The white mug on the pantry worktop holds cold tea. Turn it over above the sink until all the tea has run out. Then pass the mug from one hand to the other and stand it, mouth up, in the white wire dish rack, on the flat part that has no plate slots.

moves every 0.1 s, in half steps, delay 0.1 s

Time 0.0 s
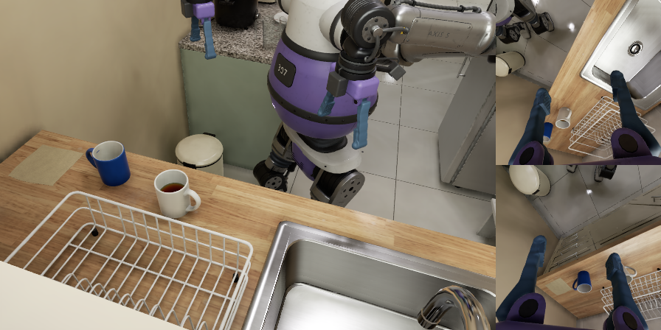C543 R470619489500600500544500410100e458574567 L547617398500600500544500410100e625575412

hold
L495504497498504499500
L490510493494508500500
L479520485489516499500
L469530480485524498500
L462534476481528499500
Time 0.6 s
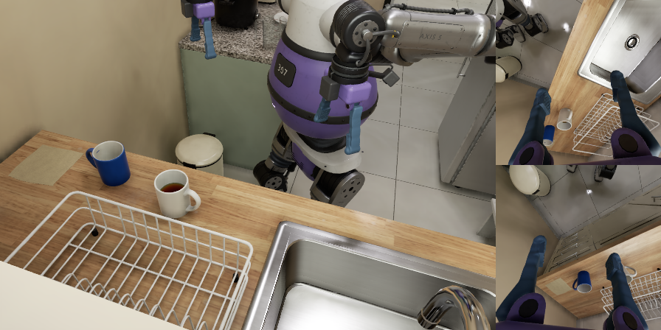C543 R470619489500600500544500410100e458574567 L544620395501600494536494407100e623574411

L461534474479530500500
L464532475478530502500
L465530479478532504500
L467526480480532504500
L470524482480530504500
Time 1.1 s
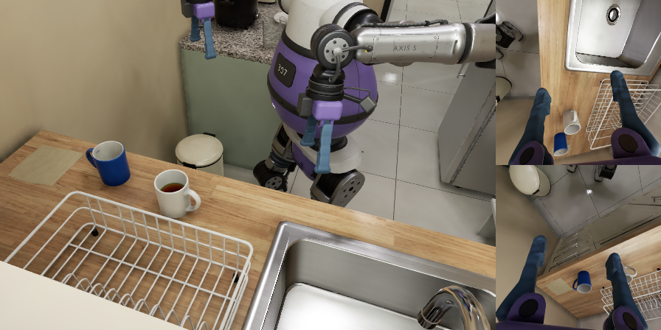C543 R470619489500600500544500410100e458574567 L534629389495597475507475403100e616574408

L472524483480530504500
L475520484480532504500
L477518486481532505500
L478516488481530505500
L480514489480530504500
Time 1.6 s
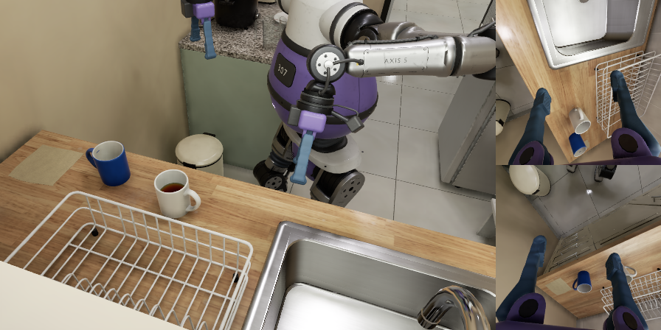C543 R470619489500600500544500410100e458574567 L526635384482590460480457412100e616578406

L481512491480532504500
L483510492481532505500e519522501
L486510494481532505500
L486508494480530504500
L486506494480530504500
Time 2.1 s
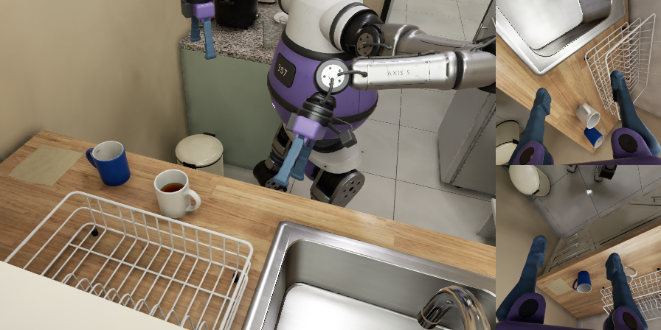C543 R470619489500600500544500410100e458574567 L521638382465580452458441431100e620583406

L488506495480532504500
L491506496480532504500
L491504496480530504500
L491504496480530504500
L491504498480530504500
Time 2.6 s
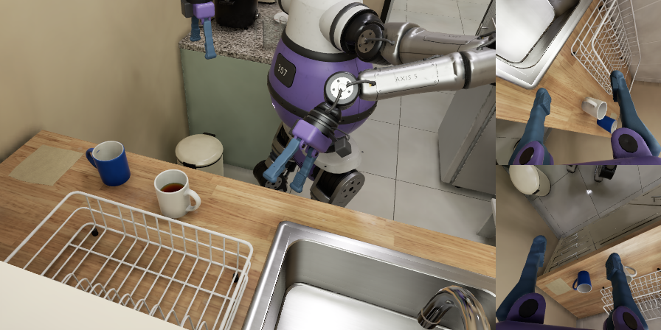C543 R470619489500600500544500410100e458574567 L518640381448569450443428459100e624581409

L494502500480530504500
L494502500480530504500
L493502498480530504500
L494502500480530504500
L496502501478530504500
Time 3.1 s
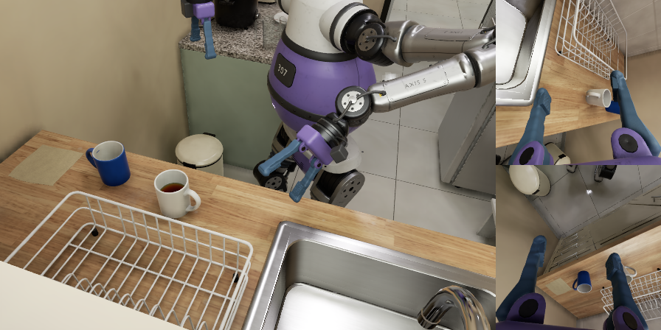C543 R470619489500600500544500410100e458574567 L516640380432558456439421492100e628578412

L496500501478530504500
L496500501478530502500
L498500501478528502500
L498500501478528502500
L497500503478530502500
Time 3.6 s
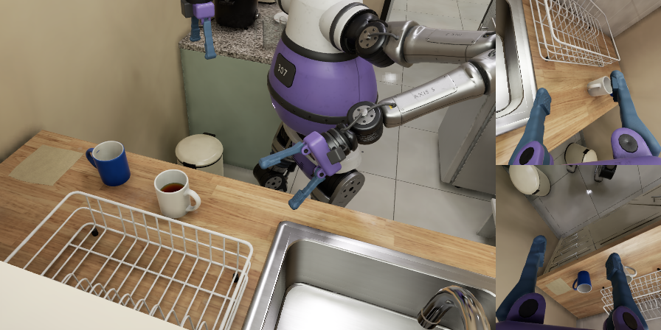C543 R470619489500600500544500410100e458574567 L515641381419547466443422526100e631581414

L497502505478530504500
L497502503478528504500
L495502504476528503500
L493504506476528503500
L493506506478528504500
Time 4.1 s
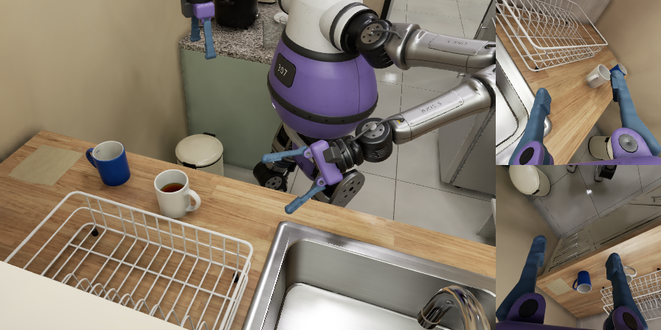C543 R470619489500600500544500410100e458574567 L514641382410539481458430558100e635588414

L491506507478528504500
L489508505476526505500
L485512506474526505500
L482516509474528503500
L478520510476528503500
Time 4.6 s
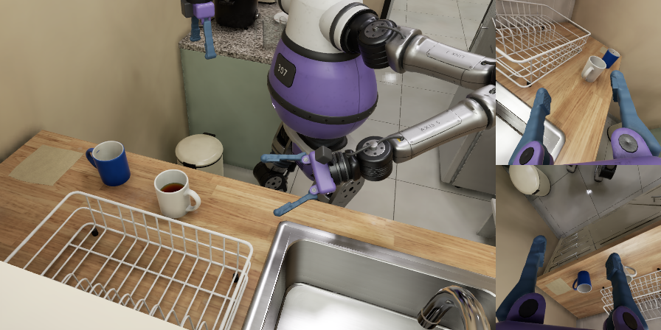C543 R470619489500600500544500410100e458574567 L511644384405532498479445581100e635598411

L474522510476526505500
L467528509476526505500
L462534511476526503500
L456538513474526503500
L450542514474526505500
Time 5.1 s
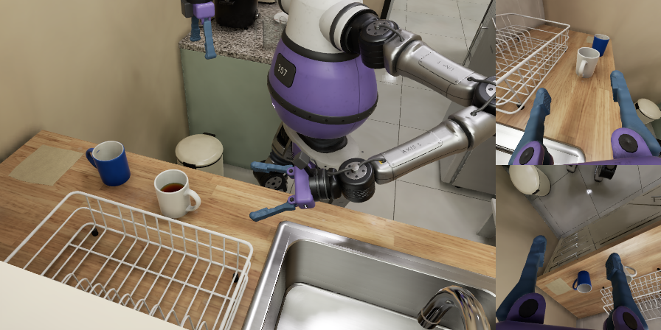C543 R470619489500600500544500410100e458574567 L502651387406531515504466594100e626605405

L444548516476526503500
L438554516476526503500
L436556516474526505500
L434556517474524505500
L444548514480520504500
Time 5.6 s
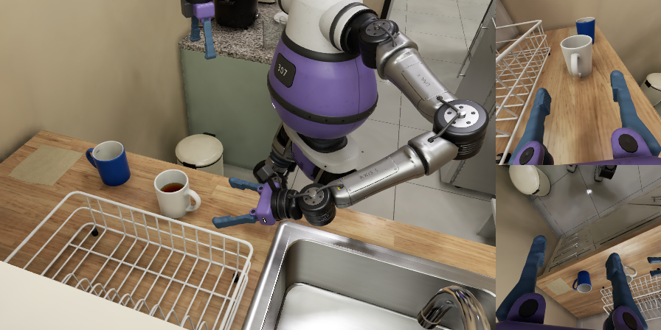C543 R470619488500600500544500410100e458574567 L485666391411532532530491595100e607615398

L459536510486514502500
L478520504492508500500
L492506502
hold
hold
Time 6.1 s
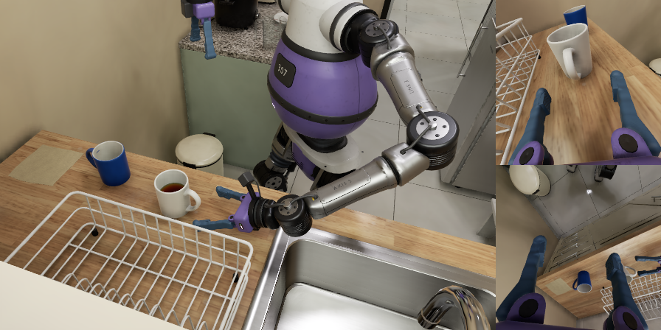C543 R470619489500600500544500410100e458574567 L477673393414534537540500592100e595621396

hold
hold
L488502503
L474504510
L455506517
L440508523
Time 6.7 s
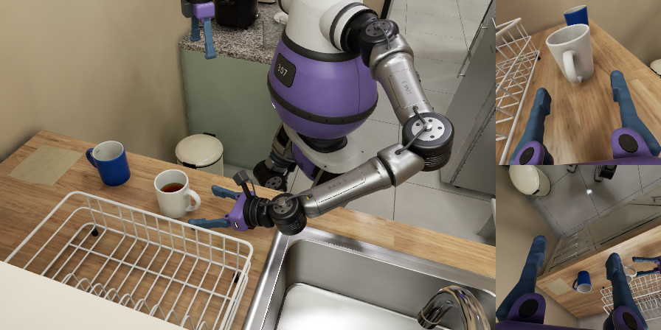C543 R470619489500600500544500410100e458574567 L473673395414534537539500592100e592622396

L434508525
L436506524
L448504521
L459504516
L472504512
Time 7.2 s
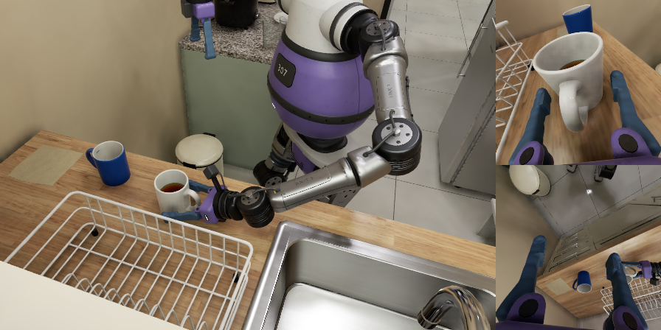C543 R470619489500600500544500410100e458574567 L457675401414534537539500592100e578626397

L483502507
hold
hold
L500500500500500500460
L500500500500500500460
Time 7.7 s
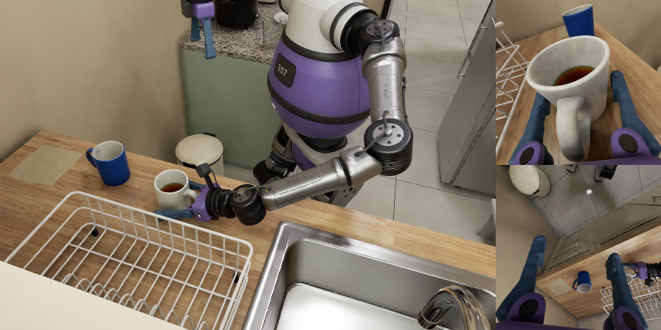C543 R470619489500600500544500410100e458574567 L454675403414534537539500592100e575627398

L500500500500500500460
L499500498498498501460
L499500498498500501490
L499500498500500500490
L500500500500500500490
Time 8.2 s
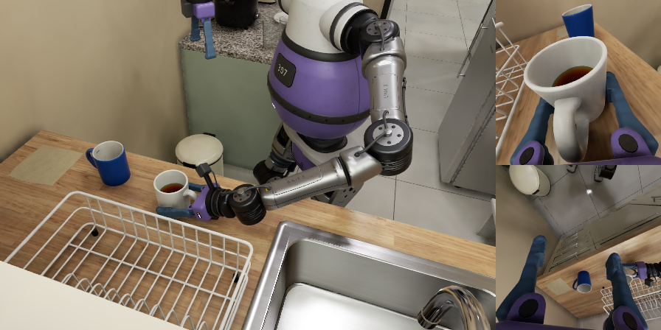C543 R470619489500600500544500410100e458574567 L454675403414534537539500592079e575627398

hold
hold
hold
hold
L504490499
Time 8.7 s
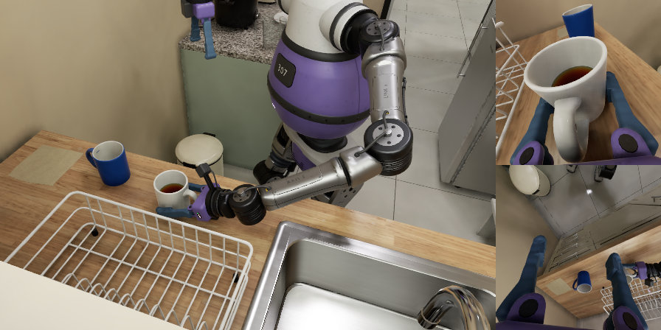C543 R470619489500600500544500410100e458574567 L454675403414534537539500592079e575627398

L508478500
L521452500e528464490
L538434502500498500500
L559430494500494500500
L575438487500492500500
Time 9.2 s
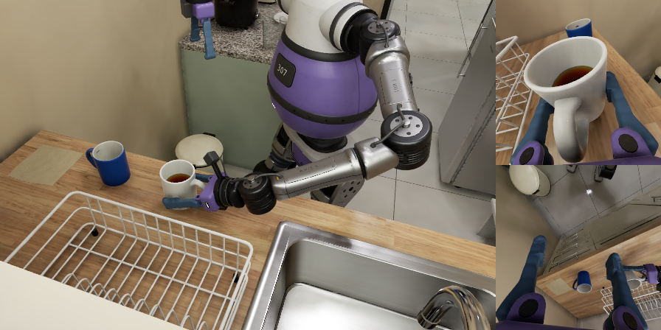C543 R470619488500600500544500410100e458574567 L460665402413534535538500593079e581621396

L587448477501490502500
L593458469501488502500
L593466463501488502500
L594474457502488501500
L592482451503492503500
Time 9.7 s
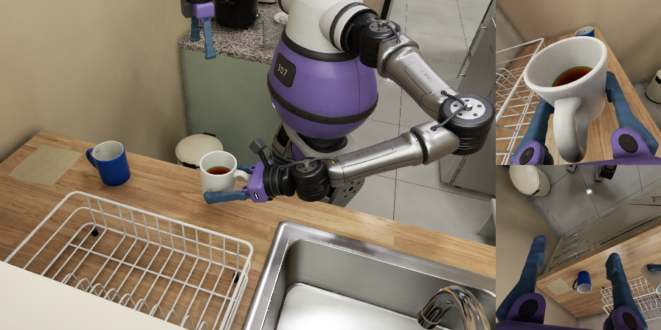C543 R470619488500600500544500410100e458574567 L485653394409534525527500596079e607612398

L591484447500494508500
L590488443501494512500
L589488441504494513500
L586490438504496513500e541494521
L583492433501496512500e532500516
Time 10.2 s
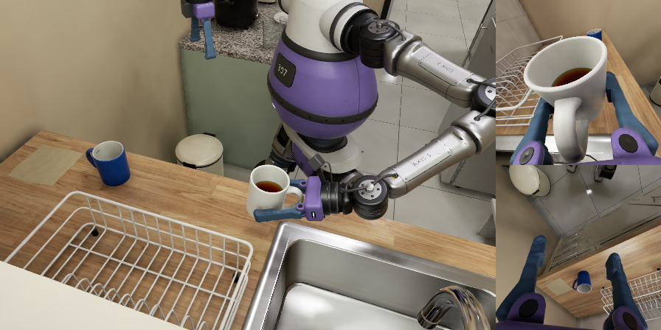C543 R470619488500600500544500410100e458574567 L510649379405524520520500598079e626606405

L582494429501496512500
L579494428502496514500
L573496429501496512500
L564496434503496510500
L548498449502496508500
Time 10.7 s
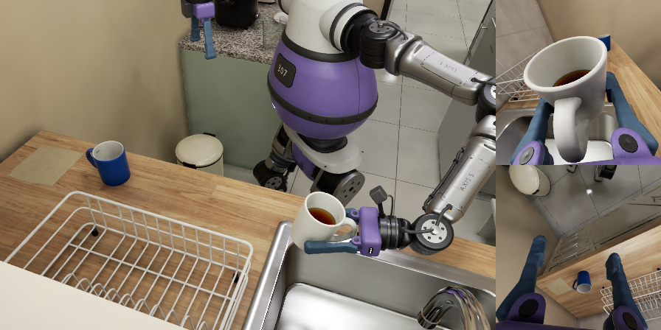C543 R470619488500600500544500410100e458575567 L532648359402512517517500599079e631606408

L530498467502498506500
L512498484
hold
hold
hold
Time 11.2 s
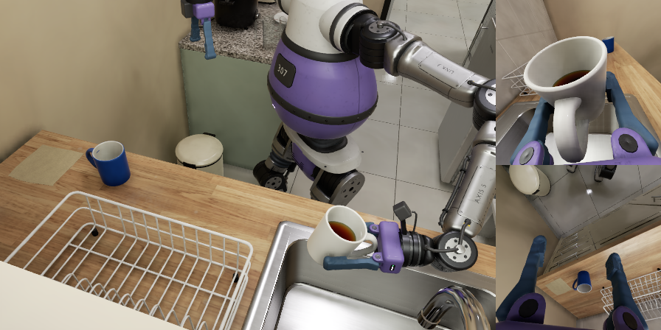C543 R470619488500600500544500410100e458575567 L538648353402509516516500599079e628607406

L500498500518498497500
L500498500540496495500
L501498502562494491500
L501496502580492488500
L500496500584492487500
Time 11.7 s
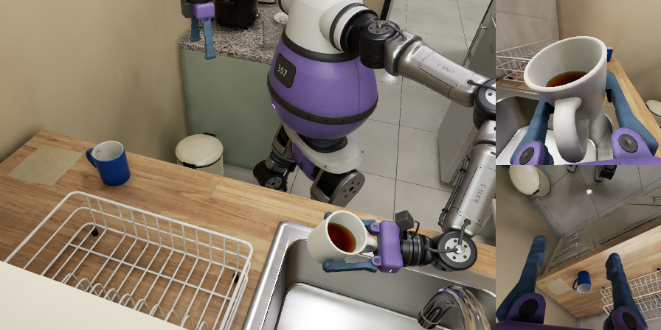C543 R470619488500600500544500410100e458575567 L538648353402509515511463592079e628607406

L500498500580494488500
L500498500570494489500
L500498500560494491500
L501496502556494492500
L501498502554496491500
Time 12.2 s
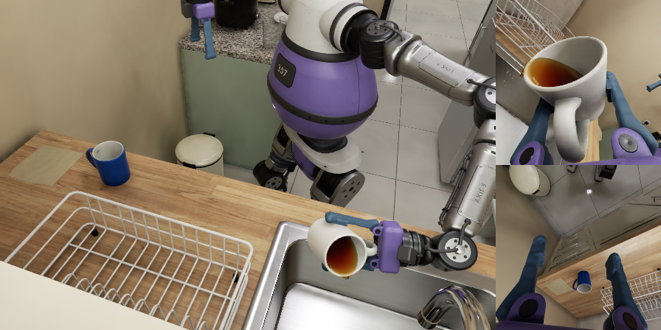C543 R470619488500600500544500410100e458575567 L538648353402508515500412548079e628606406

L500498500552496492500
L500498500552496492500
L501498502556494490500
L501498502562494491500
L500498500574494489500
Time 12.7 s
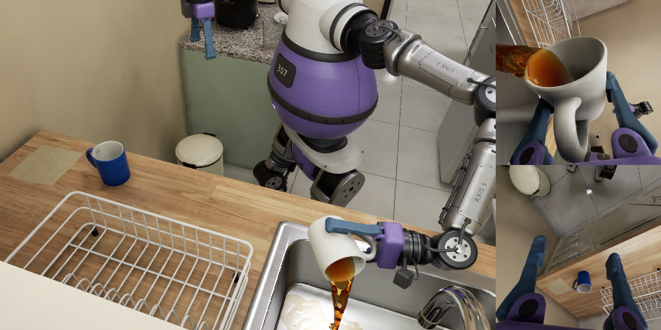C543 R470619488500600500544500410100e458575567 L538648353402509515490401496079e628605406

Re499500498 L500498500584492487500e500504500
L500498500594492486500
L500498500601492484500
L501502502595492483500
L500500500582492487500
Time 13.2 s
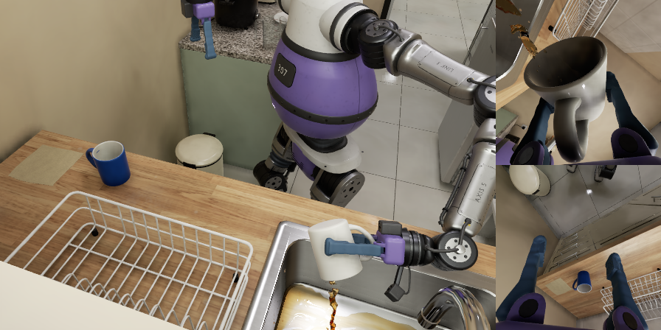C543 R470619488500600500544500410100e458575567 L538648353402509516482441421079e627605406

L500498500560494491500
L500498500538496493500
L500498500518498497500
hold
hold
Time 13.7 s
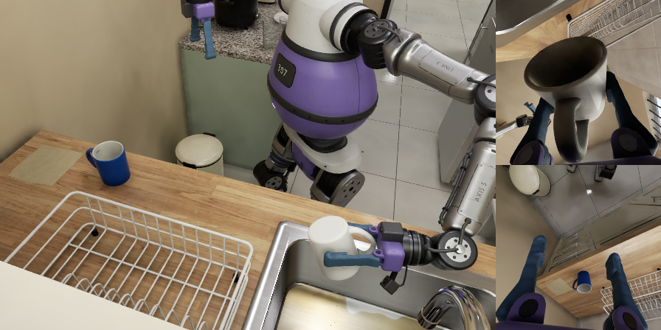C543 R470619488500600500544500410100e458575567 L538648353402509515483479404079e627604406

hold
L501498502
hold
hold
hold
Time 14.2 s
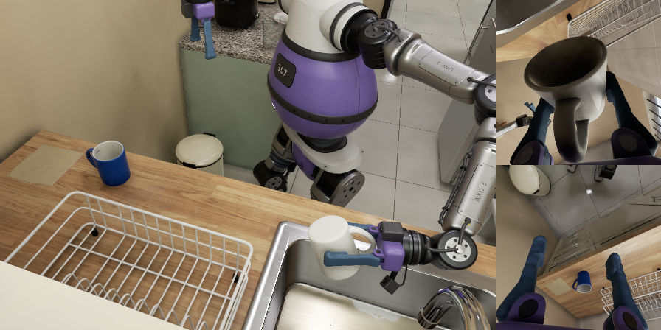C543 R470619488500600500544500410100e458575567 L538648353402509515483479404079e627604406

hold
hold
L500498500480502504500
R499502498499502498500 L500498500454504507500
R502506491496508495500 L500500500430506510500
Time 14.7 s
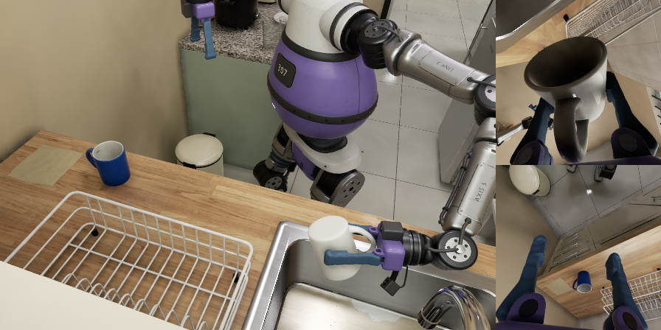C543 R470619488500600500544500410100e458575567 L538648353402509515483467407079e627604406

R502510485495512491500 L500500500412508513500
R502516477494518485500 L500498500401510516500
R504520472491524482500 L500498500395510517500
R504524470488526480500 L501500502395510517500
R503522468488526480500e492518502 L501498502392510516500e505508503
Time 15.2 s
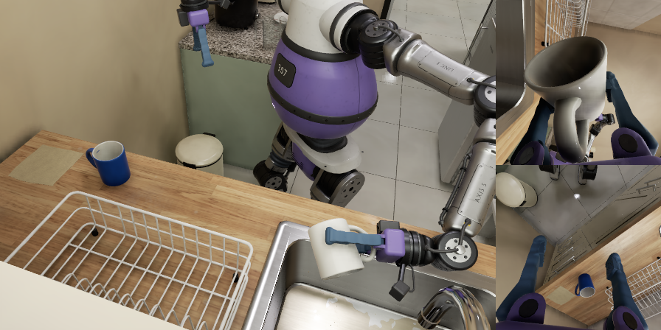C543 R471623482512599493528490404100e456579566 L538648353402509515487406470079e627605406

R504524470490524480500e491526498 L500498500392508516500
R504524470490524480500 L500498500395508517500
R501524468490526478500 L501500502394510516500
R501524468490526480500 L498498501394510516500
R502524470488526480500 L500498500397510517500
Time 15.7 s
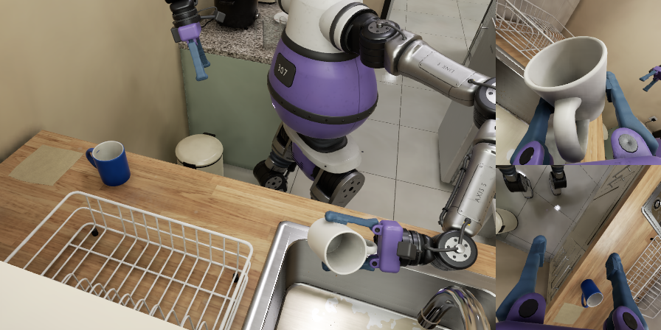C543 R472630473528594478500478403100e454587565 L538648353402509515504425566079e628606406

R502524470488526480500 L499500502406510514500
R502524470490526480500 L489500513442508508500
R502524470490524480500 L476500526478510502500
R502524470488524480500 L456500544489516499500
R502524470488526480500 L440502561489520497500
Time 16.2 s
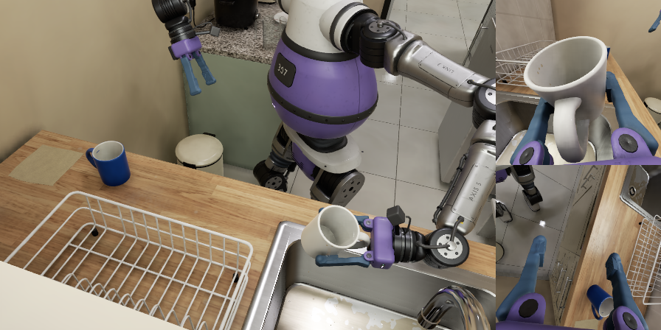C543 R472637465538584462472471409100e452596566 L534648357402510520517474595079e628607406

R502524470488526480500 L432506569489522497500
R503524472490526480500 L431508572489524497500
R502526472490526480500 L431510572488524495500
R500526471488526480500 L432512569486522496500
R500524471488526480500 L432516569487522498500
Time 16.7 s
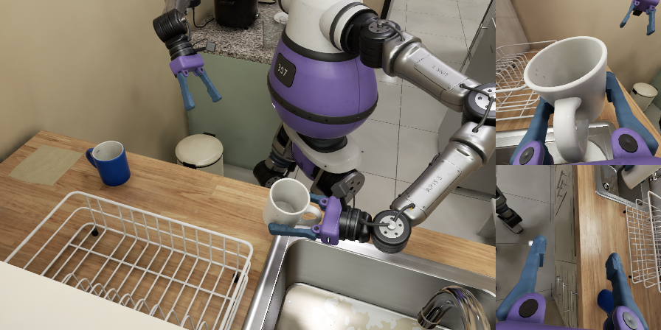C543 R473644457541572444444471422100e450606568 L515651377410517539537484592079e622608403

R501524473490524480500 L432516569487524498500
R501526473490524480500 L434520569487524498500
R501528473490526480500 L434524569487522498500
R501526475490526480500 L436528568488524495500e437508483
R501526475488526480500 L436532566488524495500e429506485
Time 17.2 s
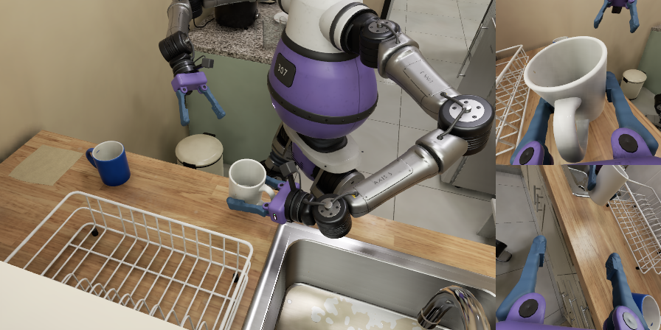C543 R473651449538558428422477441100e450615569 L496657396421525556556493582079e608612398

R501526473488526480500e503520497 L437536564487522498500
R501528473490526480500 L440544561487520498500
R501528475490526480500 L449546554491516498500
R502528477490526480500 L456548544495510497500
R502526477491524482500 L471540529498504499500
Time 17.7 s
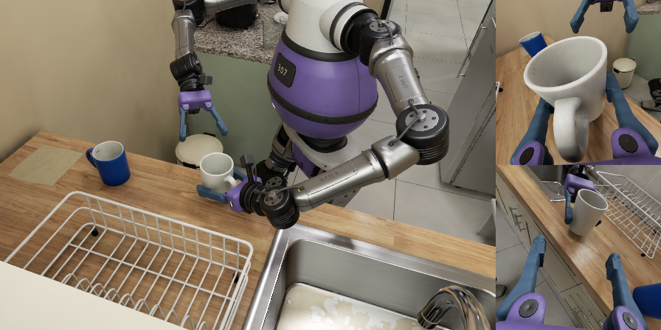C543 R473659441528543414407490465100e451621568 L480669413434533567571499570079e588616395

R500524479491522484500 L485530515
R500518485492516488500 L497518505498500501500
R500512492493510491500 L500508500
R499506496497506497500 L500502500
hold
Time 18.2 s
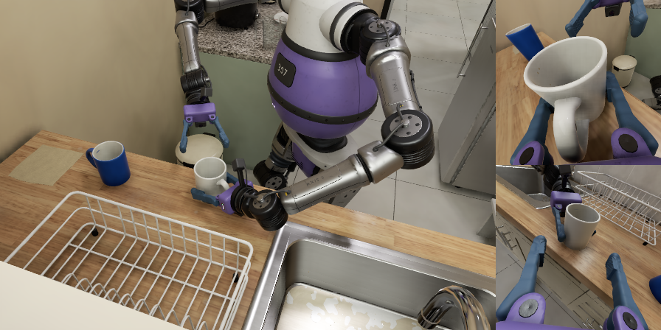C543 R473664437519534408402500480100e453618563 L476675416435534568572500570079e582620396

hold
hold
L500502500500500500521
hold
hold
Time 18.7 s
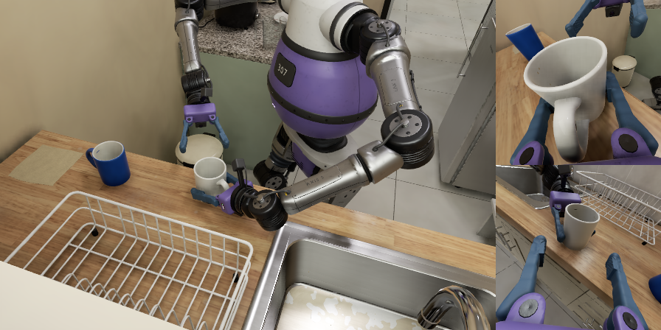C543 R473664437518534408402499481100e453615561 L476675416435534568572500570079e582620396

hold
hold
hold
L502498499
R499502498 L510494491
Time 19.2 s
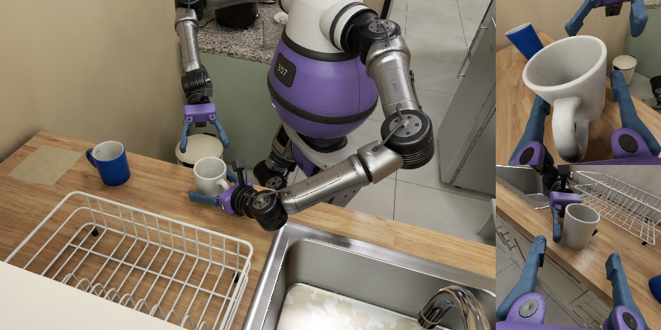C543 R473664437518534408402499481100e453615561 L476675416435534568572500570100e582620396

R499504498 L519490480
R501508496 L532482466
R502510491 L542472457499500498500
R503512489 L540454459496500495500
R502512491 L531436470491500492500e537460498
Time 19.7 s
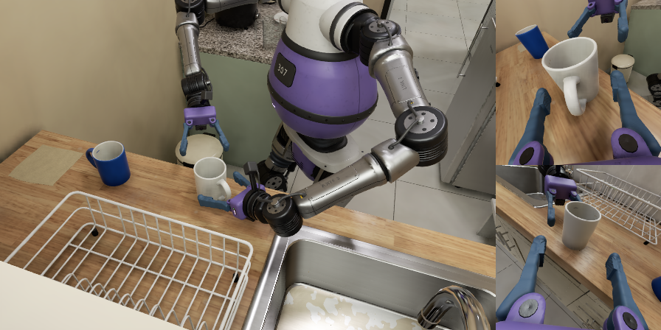C543 R474666435518534408402499481100e454618561 L484670408435535567572500570100e588618395

R500510492 L515418485486498487500e533456499
R502512491 L502406501485496484500e529456498
R501512489 L493400510484496482500
R501510489 L487400514482498482500
R502512491 L485406519482498482500
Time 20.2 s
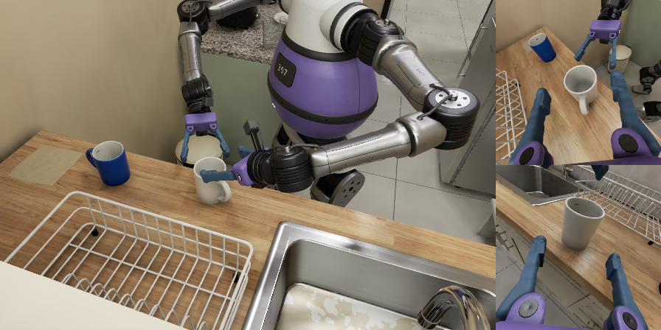C543 R474669433518534408402500481100e456625560 L486645406439553559570500572100e596606395

R500512492 L485414519485498484500
R500508494 L488434516490498488500
R501504496 L491458511494498493500
L495480505
R499502498 L498494501499500498500
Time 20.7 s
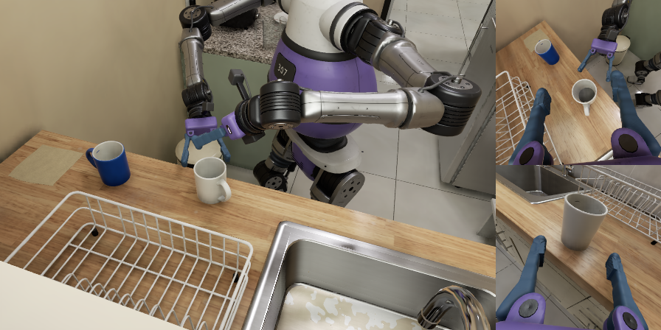C543 R474671431518534408402499481100e457630559 L483627410445566551568500573100e593599395

hold
R500500500
hold
R503502489
R506504476
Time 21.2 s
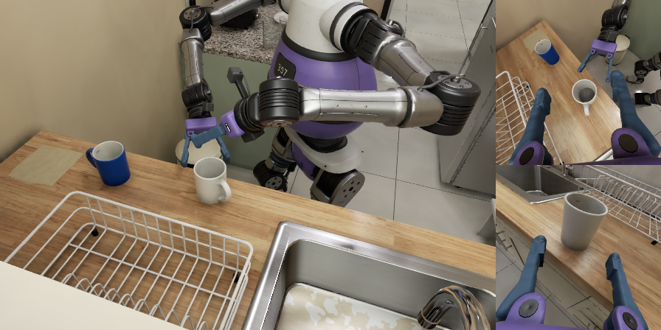C543 R474671430518534408402499481100e458631559 L483627410445566551568500573100e592598395

R509510458
R509512445
R510512441
R511510443
R509510452
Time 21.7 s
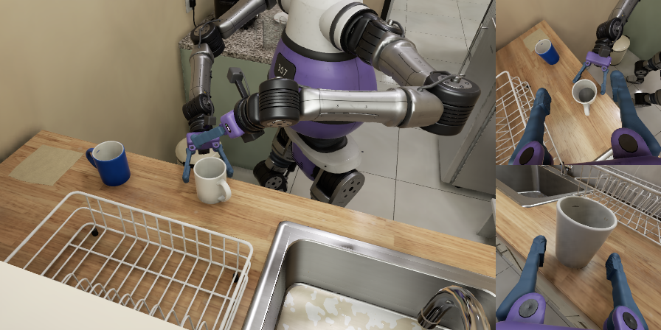C543 R477674417518534408402500480100e468640549 L483627410445566551568500573100e592598395

R506506463500502500500
R506504476
R504502484
hold
R499500498500500500500
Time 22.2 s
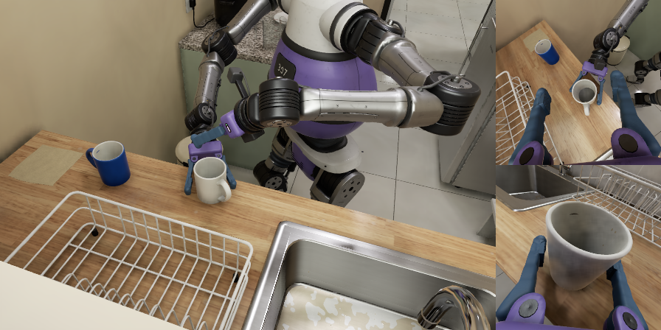C543 R479675409518534408402500481100e478643539 L483627410445566551568500573100e592598395

R500500500500500500460
R500500500500500500460
R500500500500500500460
R500500500500500500460
R498500501500500500460
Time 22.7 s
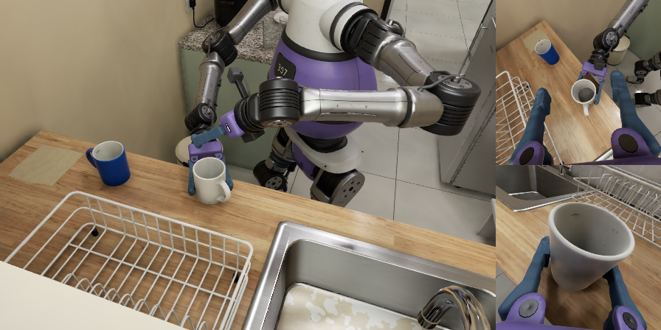C543 R479675409518534408402500481081e478643539 L483627410445566551568500573100e592598395

R498500501500500500490
R500500500500500500490
R500500500500500500490
hold
hold
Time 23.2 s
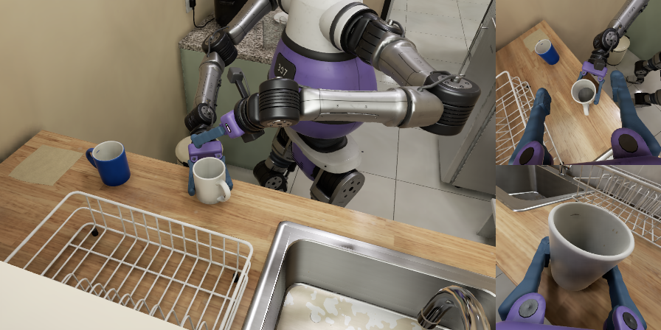C543 R479675409518534408402500481080e478643539 L483627410445566551568500573100e592598395

hold
hold
R500492500 L498494501
R498480501500498500500 L497486503498500499500
R499458502500494500500 L496476507497498497500e492480502
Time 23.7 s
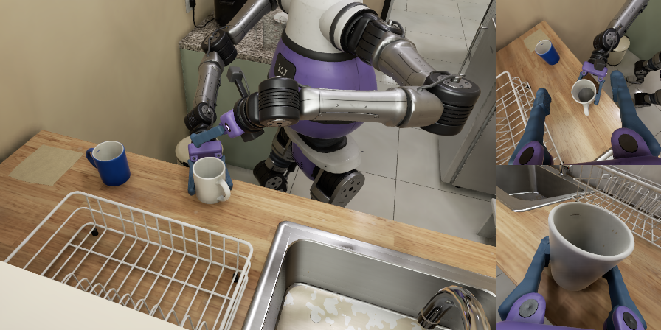C543 R479674409518534408402500480080e478643539 L483626410445566551568500573100e592598395

R498442507500490500500 L493468510495498495500
R494426510500484500500 L491462511494498493500
R493418512499482498500 L489464512494500493500
R492418517500480500500 L487470514494500493500
R489420520500480500500 L485480515494498493500
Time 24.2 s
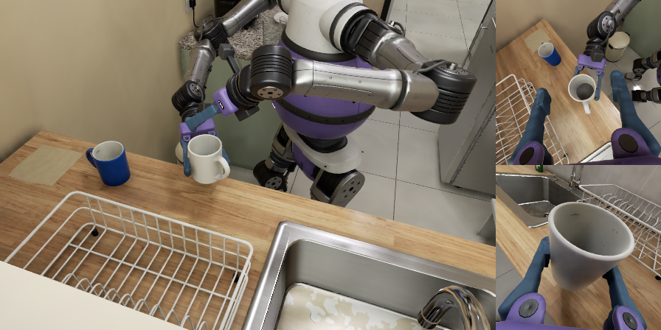C543 R477656412530535411405500468080e472635540 L480617413448572547567500574100e588593396

R489424520499482498500 L487490512
R487432518498484501500 L492498509498500499500
R490450515498488501500
R494468510500492500500
R497484505500496500500
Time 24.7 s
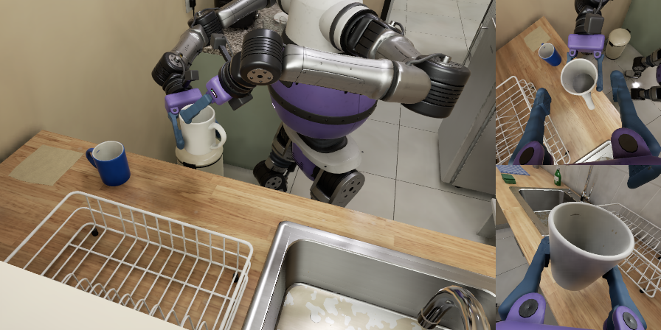C543 R474639417543534416411500454080e468626541 L478615415450574545567500574100e584590397

hold
hold
hold
hold
L493508506
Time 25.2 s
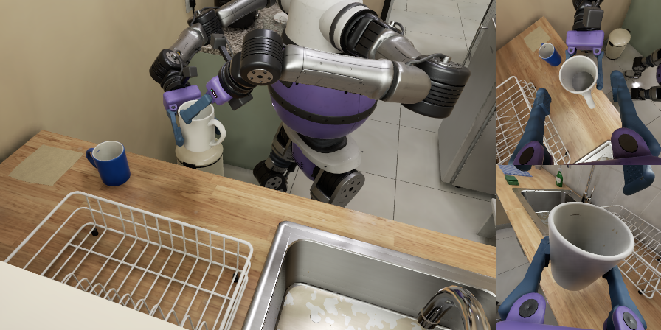C543 R474638417544534417412500453080e468625541 L478615415450574545567500574100e584590397

L487518512
L480530518
L476538524
L477536523
L480530518
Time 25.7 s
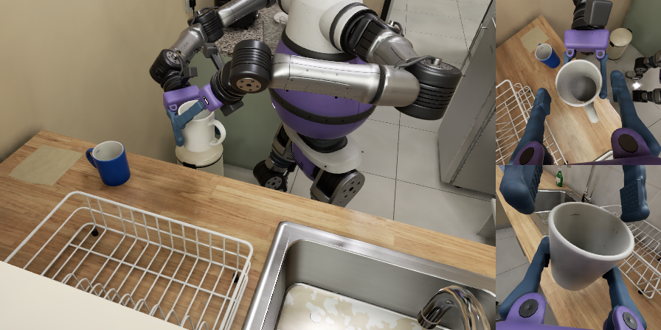C543 R474638417544534417412500453080e468625541 L473623420450574545567500574100e581591396

L487520512
L492510509
L497504503
hold
hold
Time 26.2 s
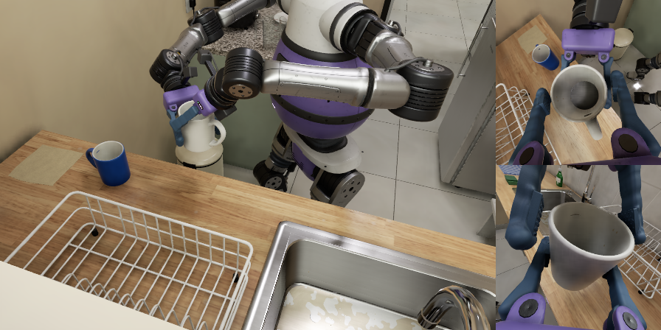C543 R474638417544534417412500453080e468625541 L470627422450574545567500574100e578592396

L500500500500500500460
L500500500500500500460
L501498502500500500460
L501498502500500500460
L500498500500500500490
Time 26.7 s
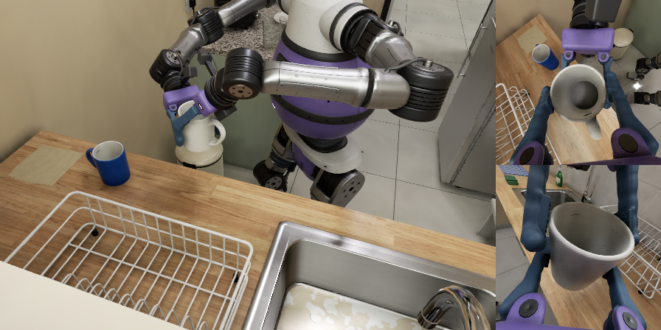C543 R474638417544534417412500453080e468625541 L470627422450574545567500574083e578592396

L500500500500500500490
L500500500500500500490
hold
hold
hold
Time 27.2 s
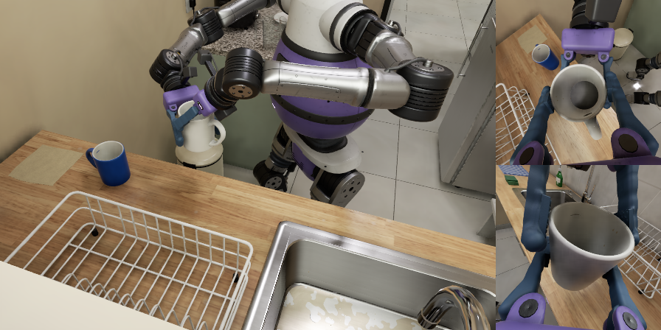C543 R474638417544534417412500453080e468625541 L470627422450574545567500574082e578592396

hold
R500500500500500500519
hold
hold
hold
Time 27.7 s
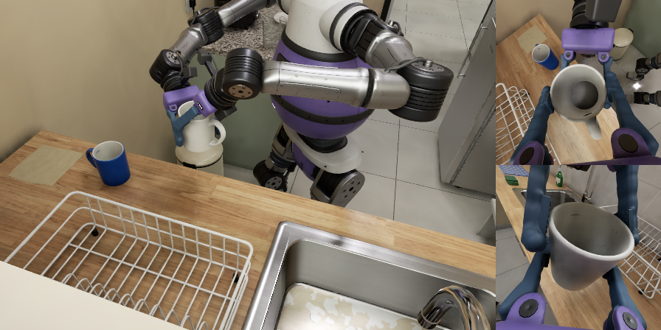C543 R474638417544534417412500453088e468625541 L470627422450574545567500574082e578592396

hold
R501500502
R496500509 L500496492500498500500
R489500520 L500498479500496500500
R478500540 L497498459500490500500
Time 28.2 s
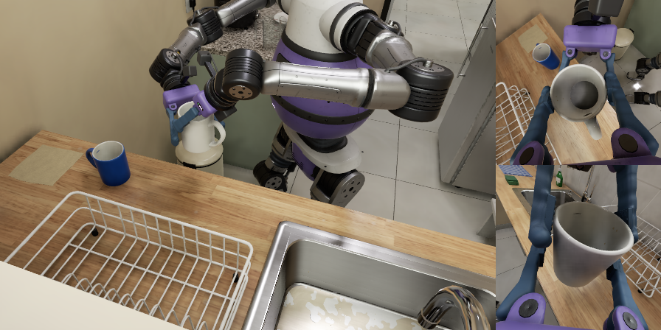C543 R473638418544534417412500453100e467625542 L470627421450574544566500575082e578592396

R466500564 L492498436500480500500e508496500
R459500576 L488498420500472500500e506494500
R461500574 L484500415500466500500e504496501
R471500558 L481500412498464501500
R483500534 L477498413498464501500
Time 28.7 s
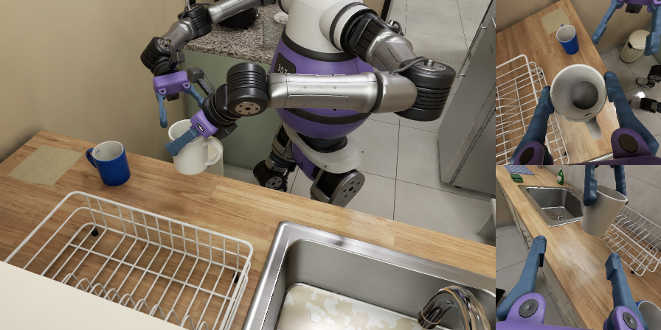C543 R464638436543534417411500454100e457629558 L467627401441574531546500589082e579592396

R492500515 L475498413500464500500
L475500413500462500500
R501500502 L475500413498462501500
L475500413498464501500
L473498414500464500500
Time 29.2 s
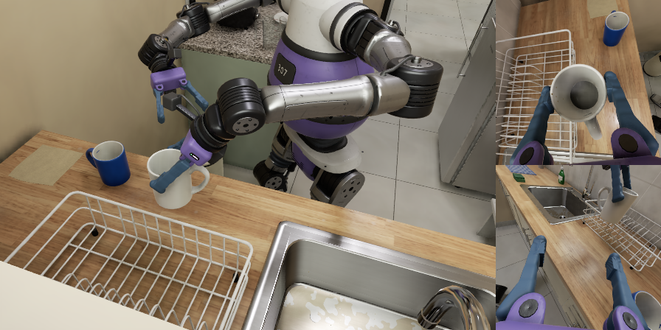C543 R462638439544534417412500453100e455629563 L460627376434574509513500599082e574591397

L474498416500462500500
L476498417498462501500
L478498421498466501500
L481500435500472500500
L487498454500480500500
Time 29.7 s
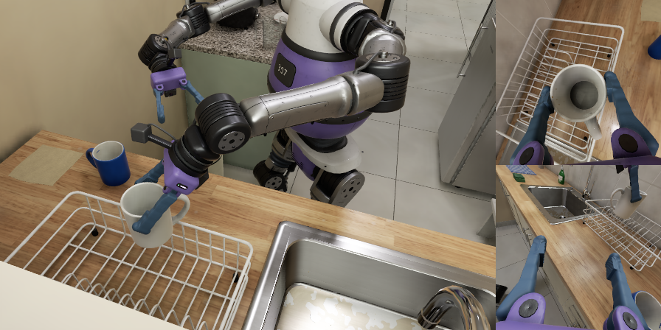C543 R462638439544534417412500453100e455629563 L454627353434574487480500598082e561590400

L493498475498488501500
L498496492
hold
hold
hold
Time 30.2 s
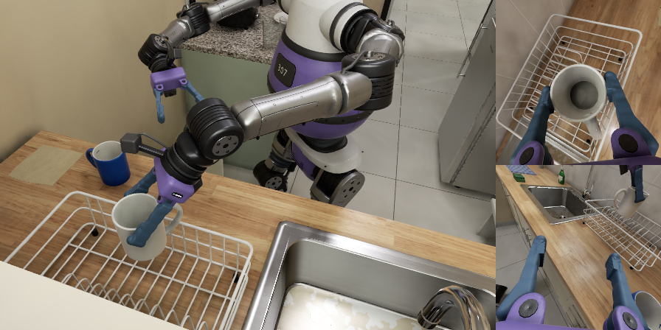C543 R462638439544534417412500453100e455629563 L452627349435574481472500596082e555591402

hold
hold
hold
L501496502
hold
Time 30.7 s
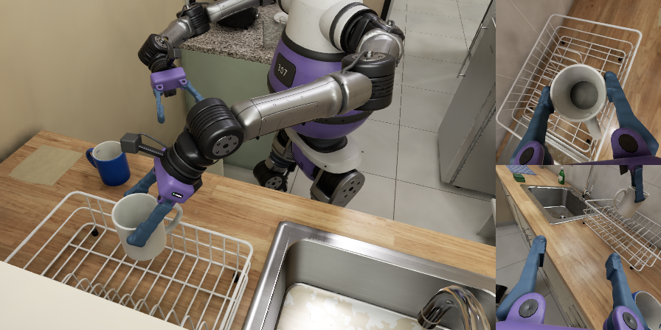C543 R462638439544534417412500453100e455629563 L452627349435574481472500596082e556591402

hold
hold
L502510499
L502526499e501504498
L501548498
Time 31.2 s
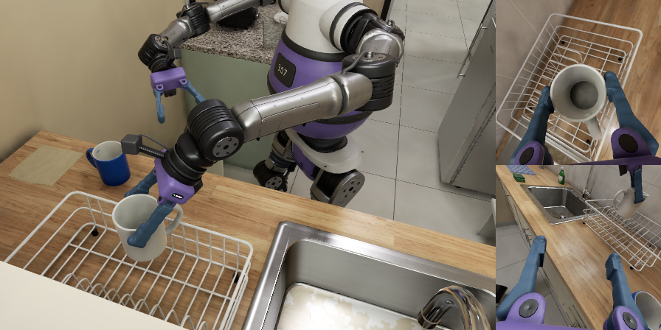C543 R462638439544534417412500453100e455629563 L452629349435574481472500596082e556591402

L501564498
L503576497
L503576497
L502568499
L502558499
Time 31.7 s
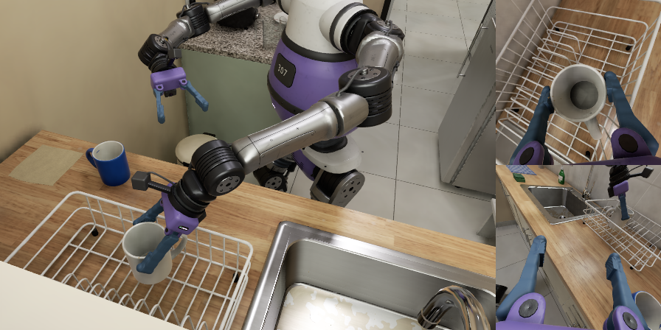C543 R462638439544534417412500453100e455629563 L453648348435574481472500596082e556598401

L502542499
L502528499
L502516499
L500508500
hold
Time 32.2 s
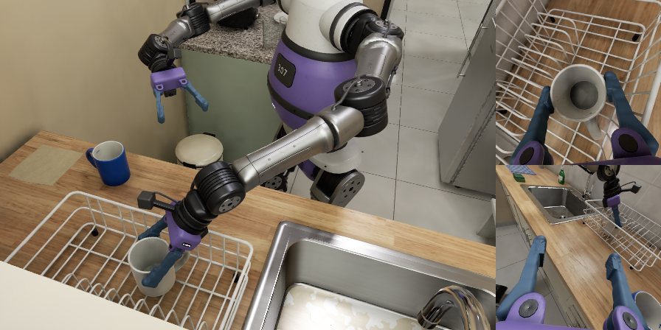C543 R462638439544534417412500453100e455629563 L453658347435574481472500596082e555604400

hold
L501500502500500500517
hold
hold
hold
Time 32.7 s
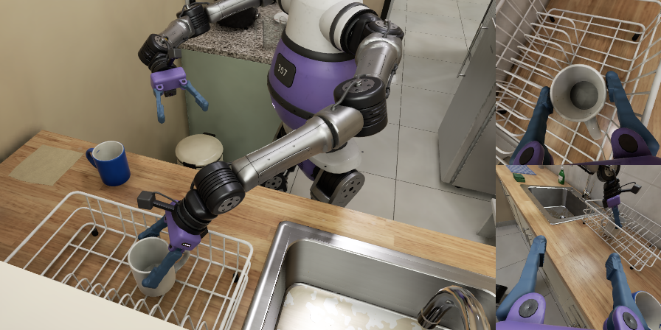C543 R462638439544534417412500453100e455629563 L453658348435574481472500596096e555604400

L501498498
L502486499
L501470502
L504446505
L509426508
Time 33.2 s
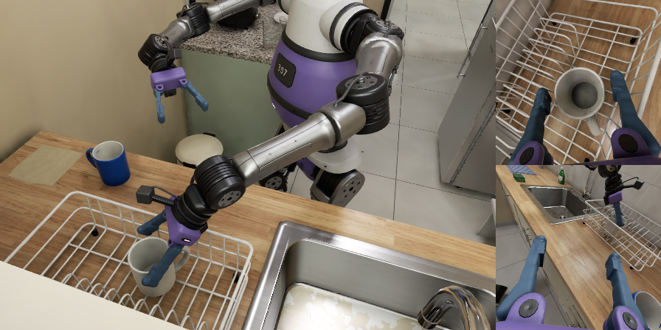C543 R462638439544534417412500453100e455629563 L453653348435574481472500596100e556602400

L519416515e532448495
L526416526
L532426532
L535440536
L530460531
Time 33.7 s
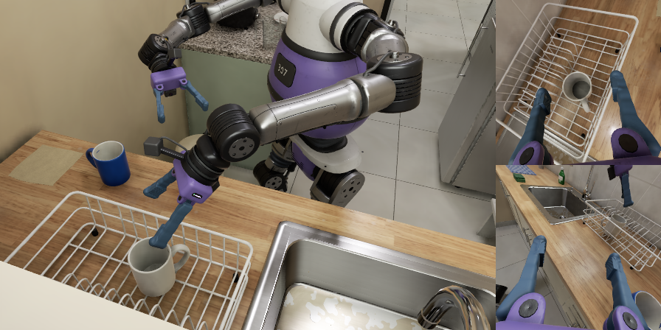C543 R462638439544534417412500453100e455629563 L460631354435574481472500596100e566590399

L521478521
L509492510
L503498503
hold
hold
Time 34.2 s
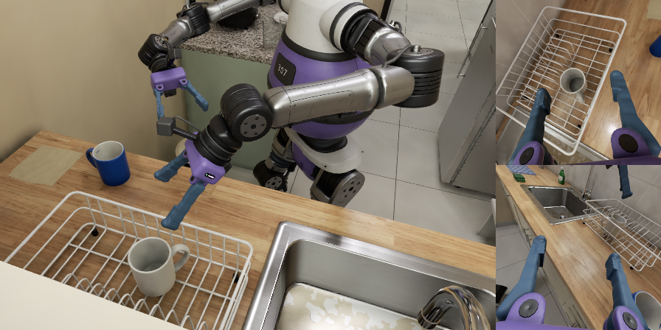C543 R462638439544534417412500453100e455629563 L464627358435574481472500596100e574586398

hold
hold
L498502499
hold
hold
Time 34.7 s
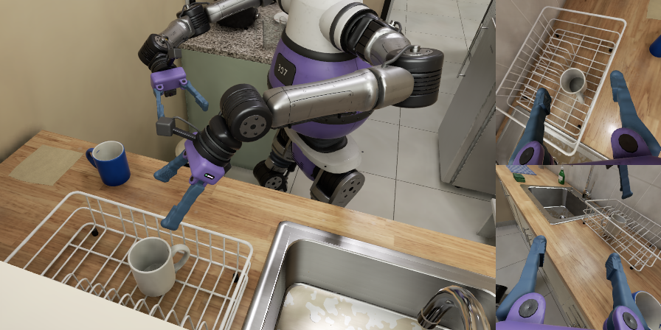C543 R462638439544534417412500453100e455629563 L463627358435574481472500596100e574586398

hold
hold
hold
hold
hold
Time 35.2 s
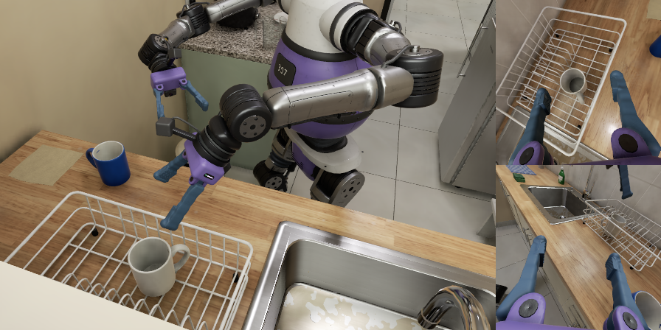C543 R462638439544534417412500453100e455629563 L463627358435574481472500596100e574586398

hold
hold
hold
hold
hold
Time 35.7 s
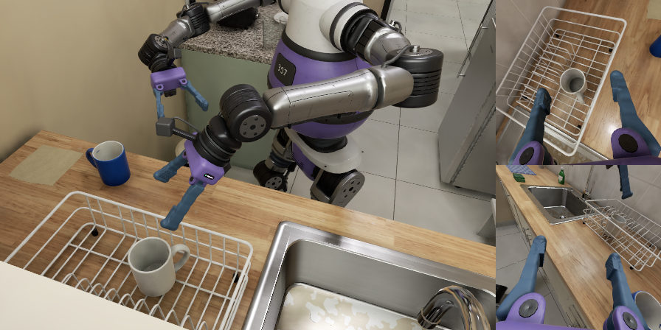C543 R462638439544534417412500453100e455629563 L463627358435574481472500596100e574586398

hold
hold
hold
hold
hold
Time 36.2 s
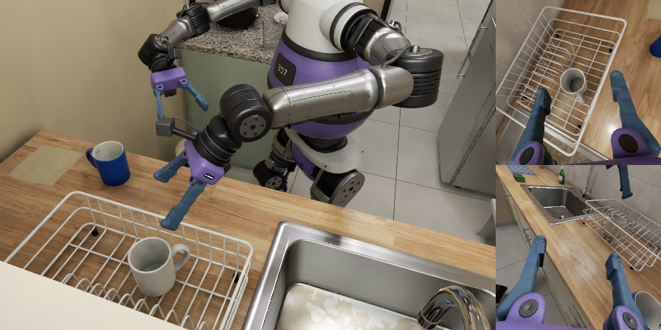C543 R462638439544534417412500453100e455629563 L463627358435574481472500596100e574586398

done
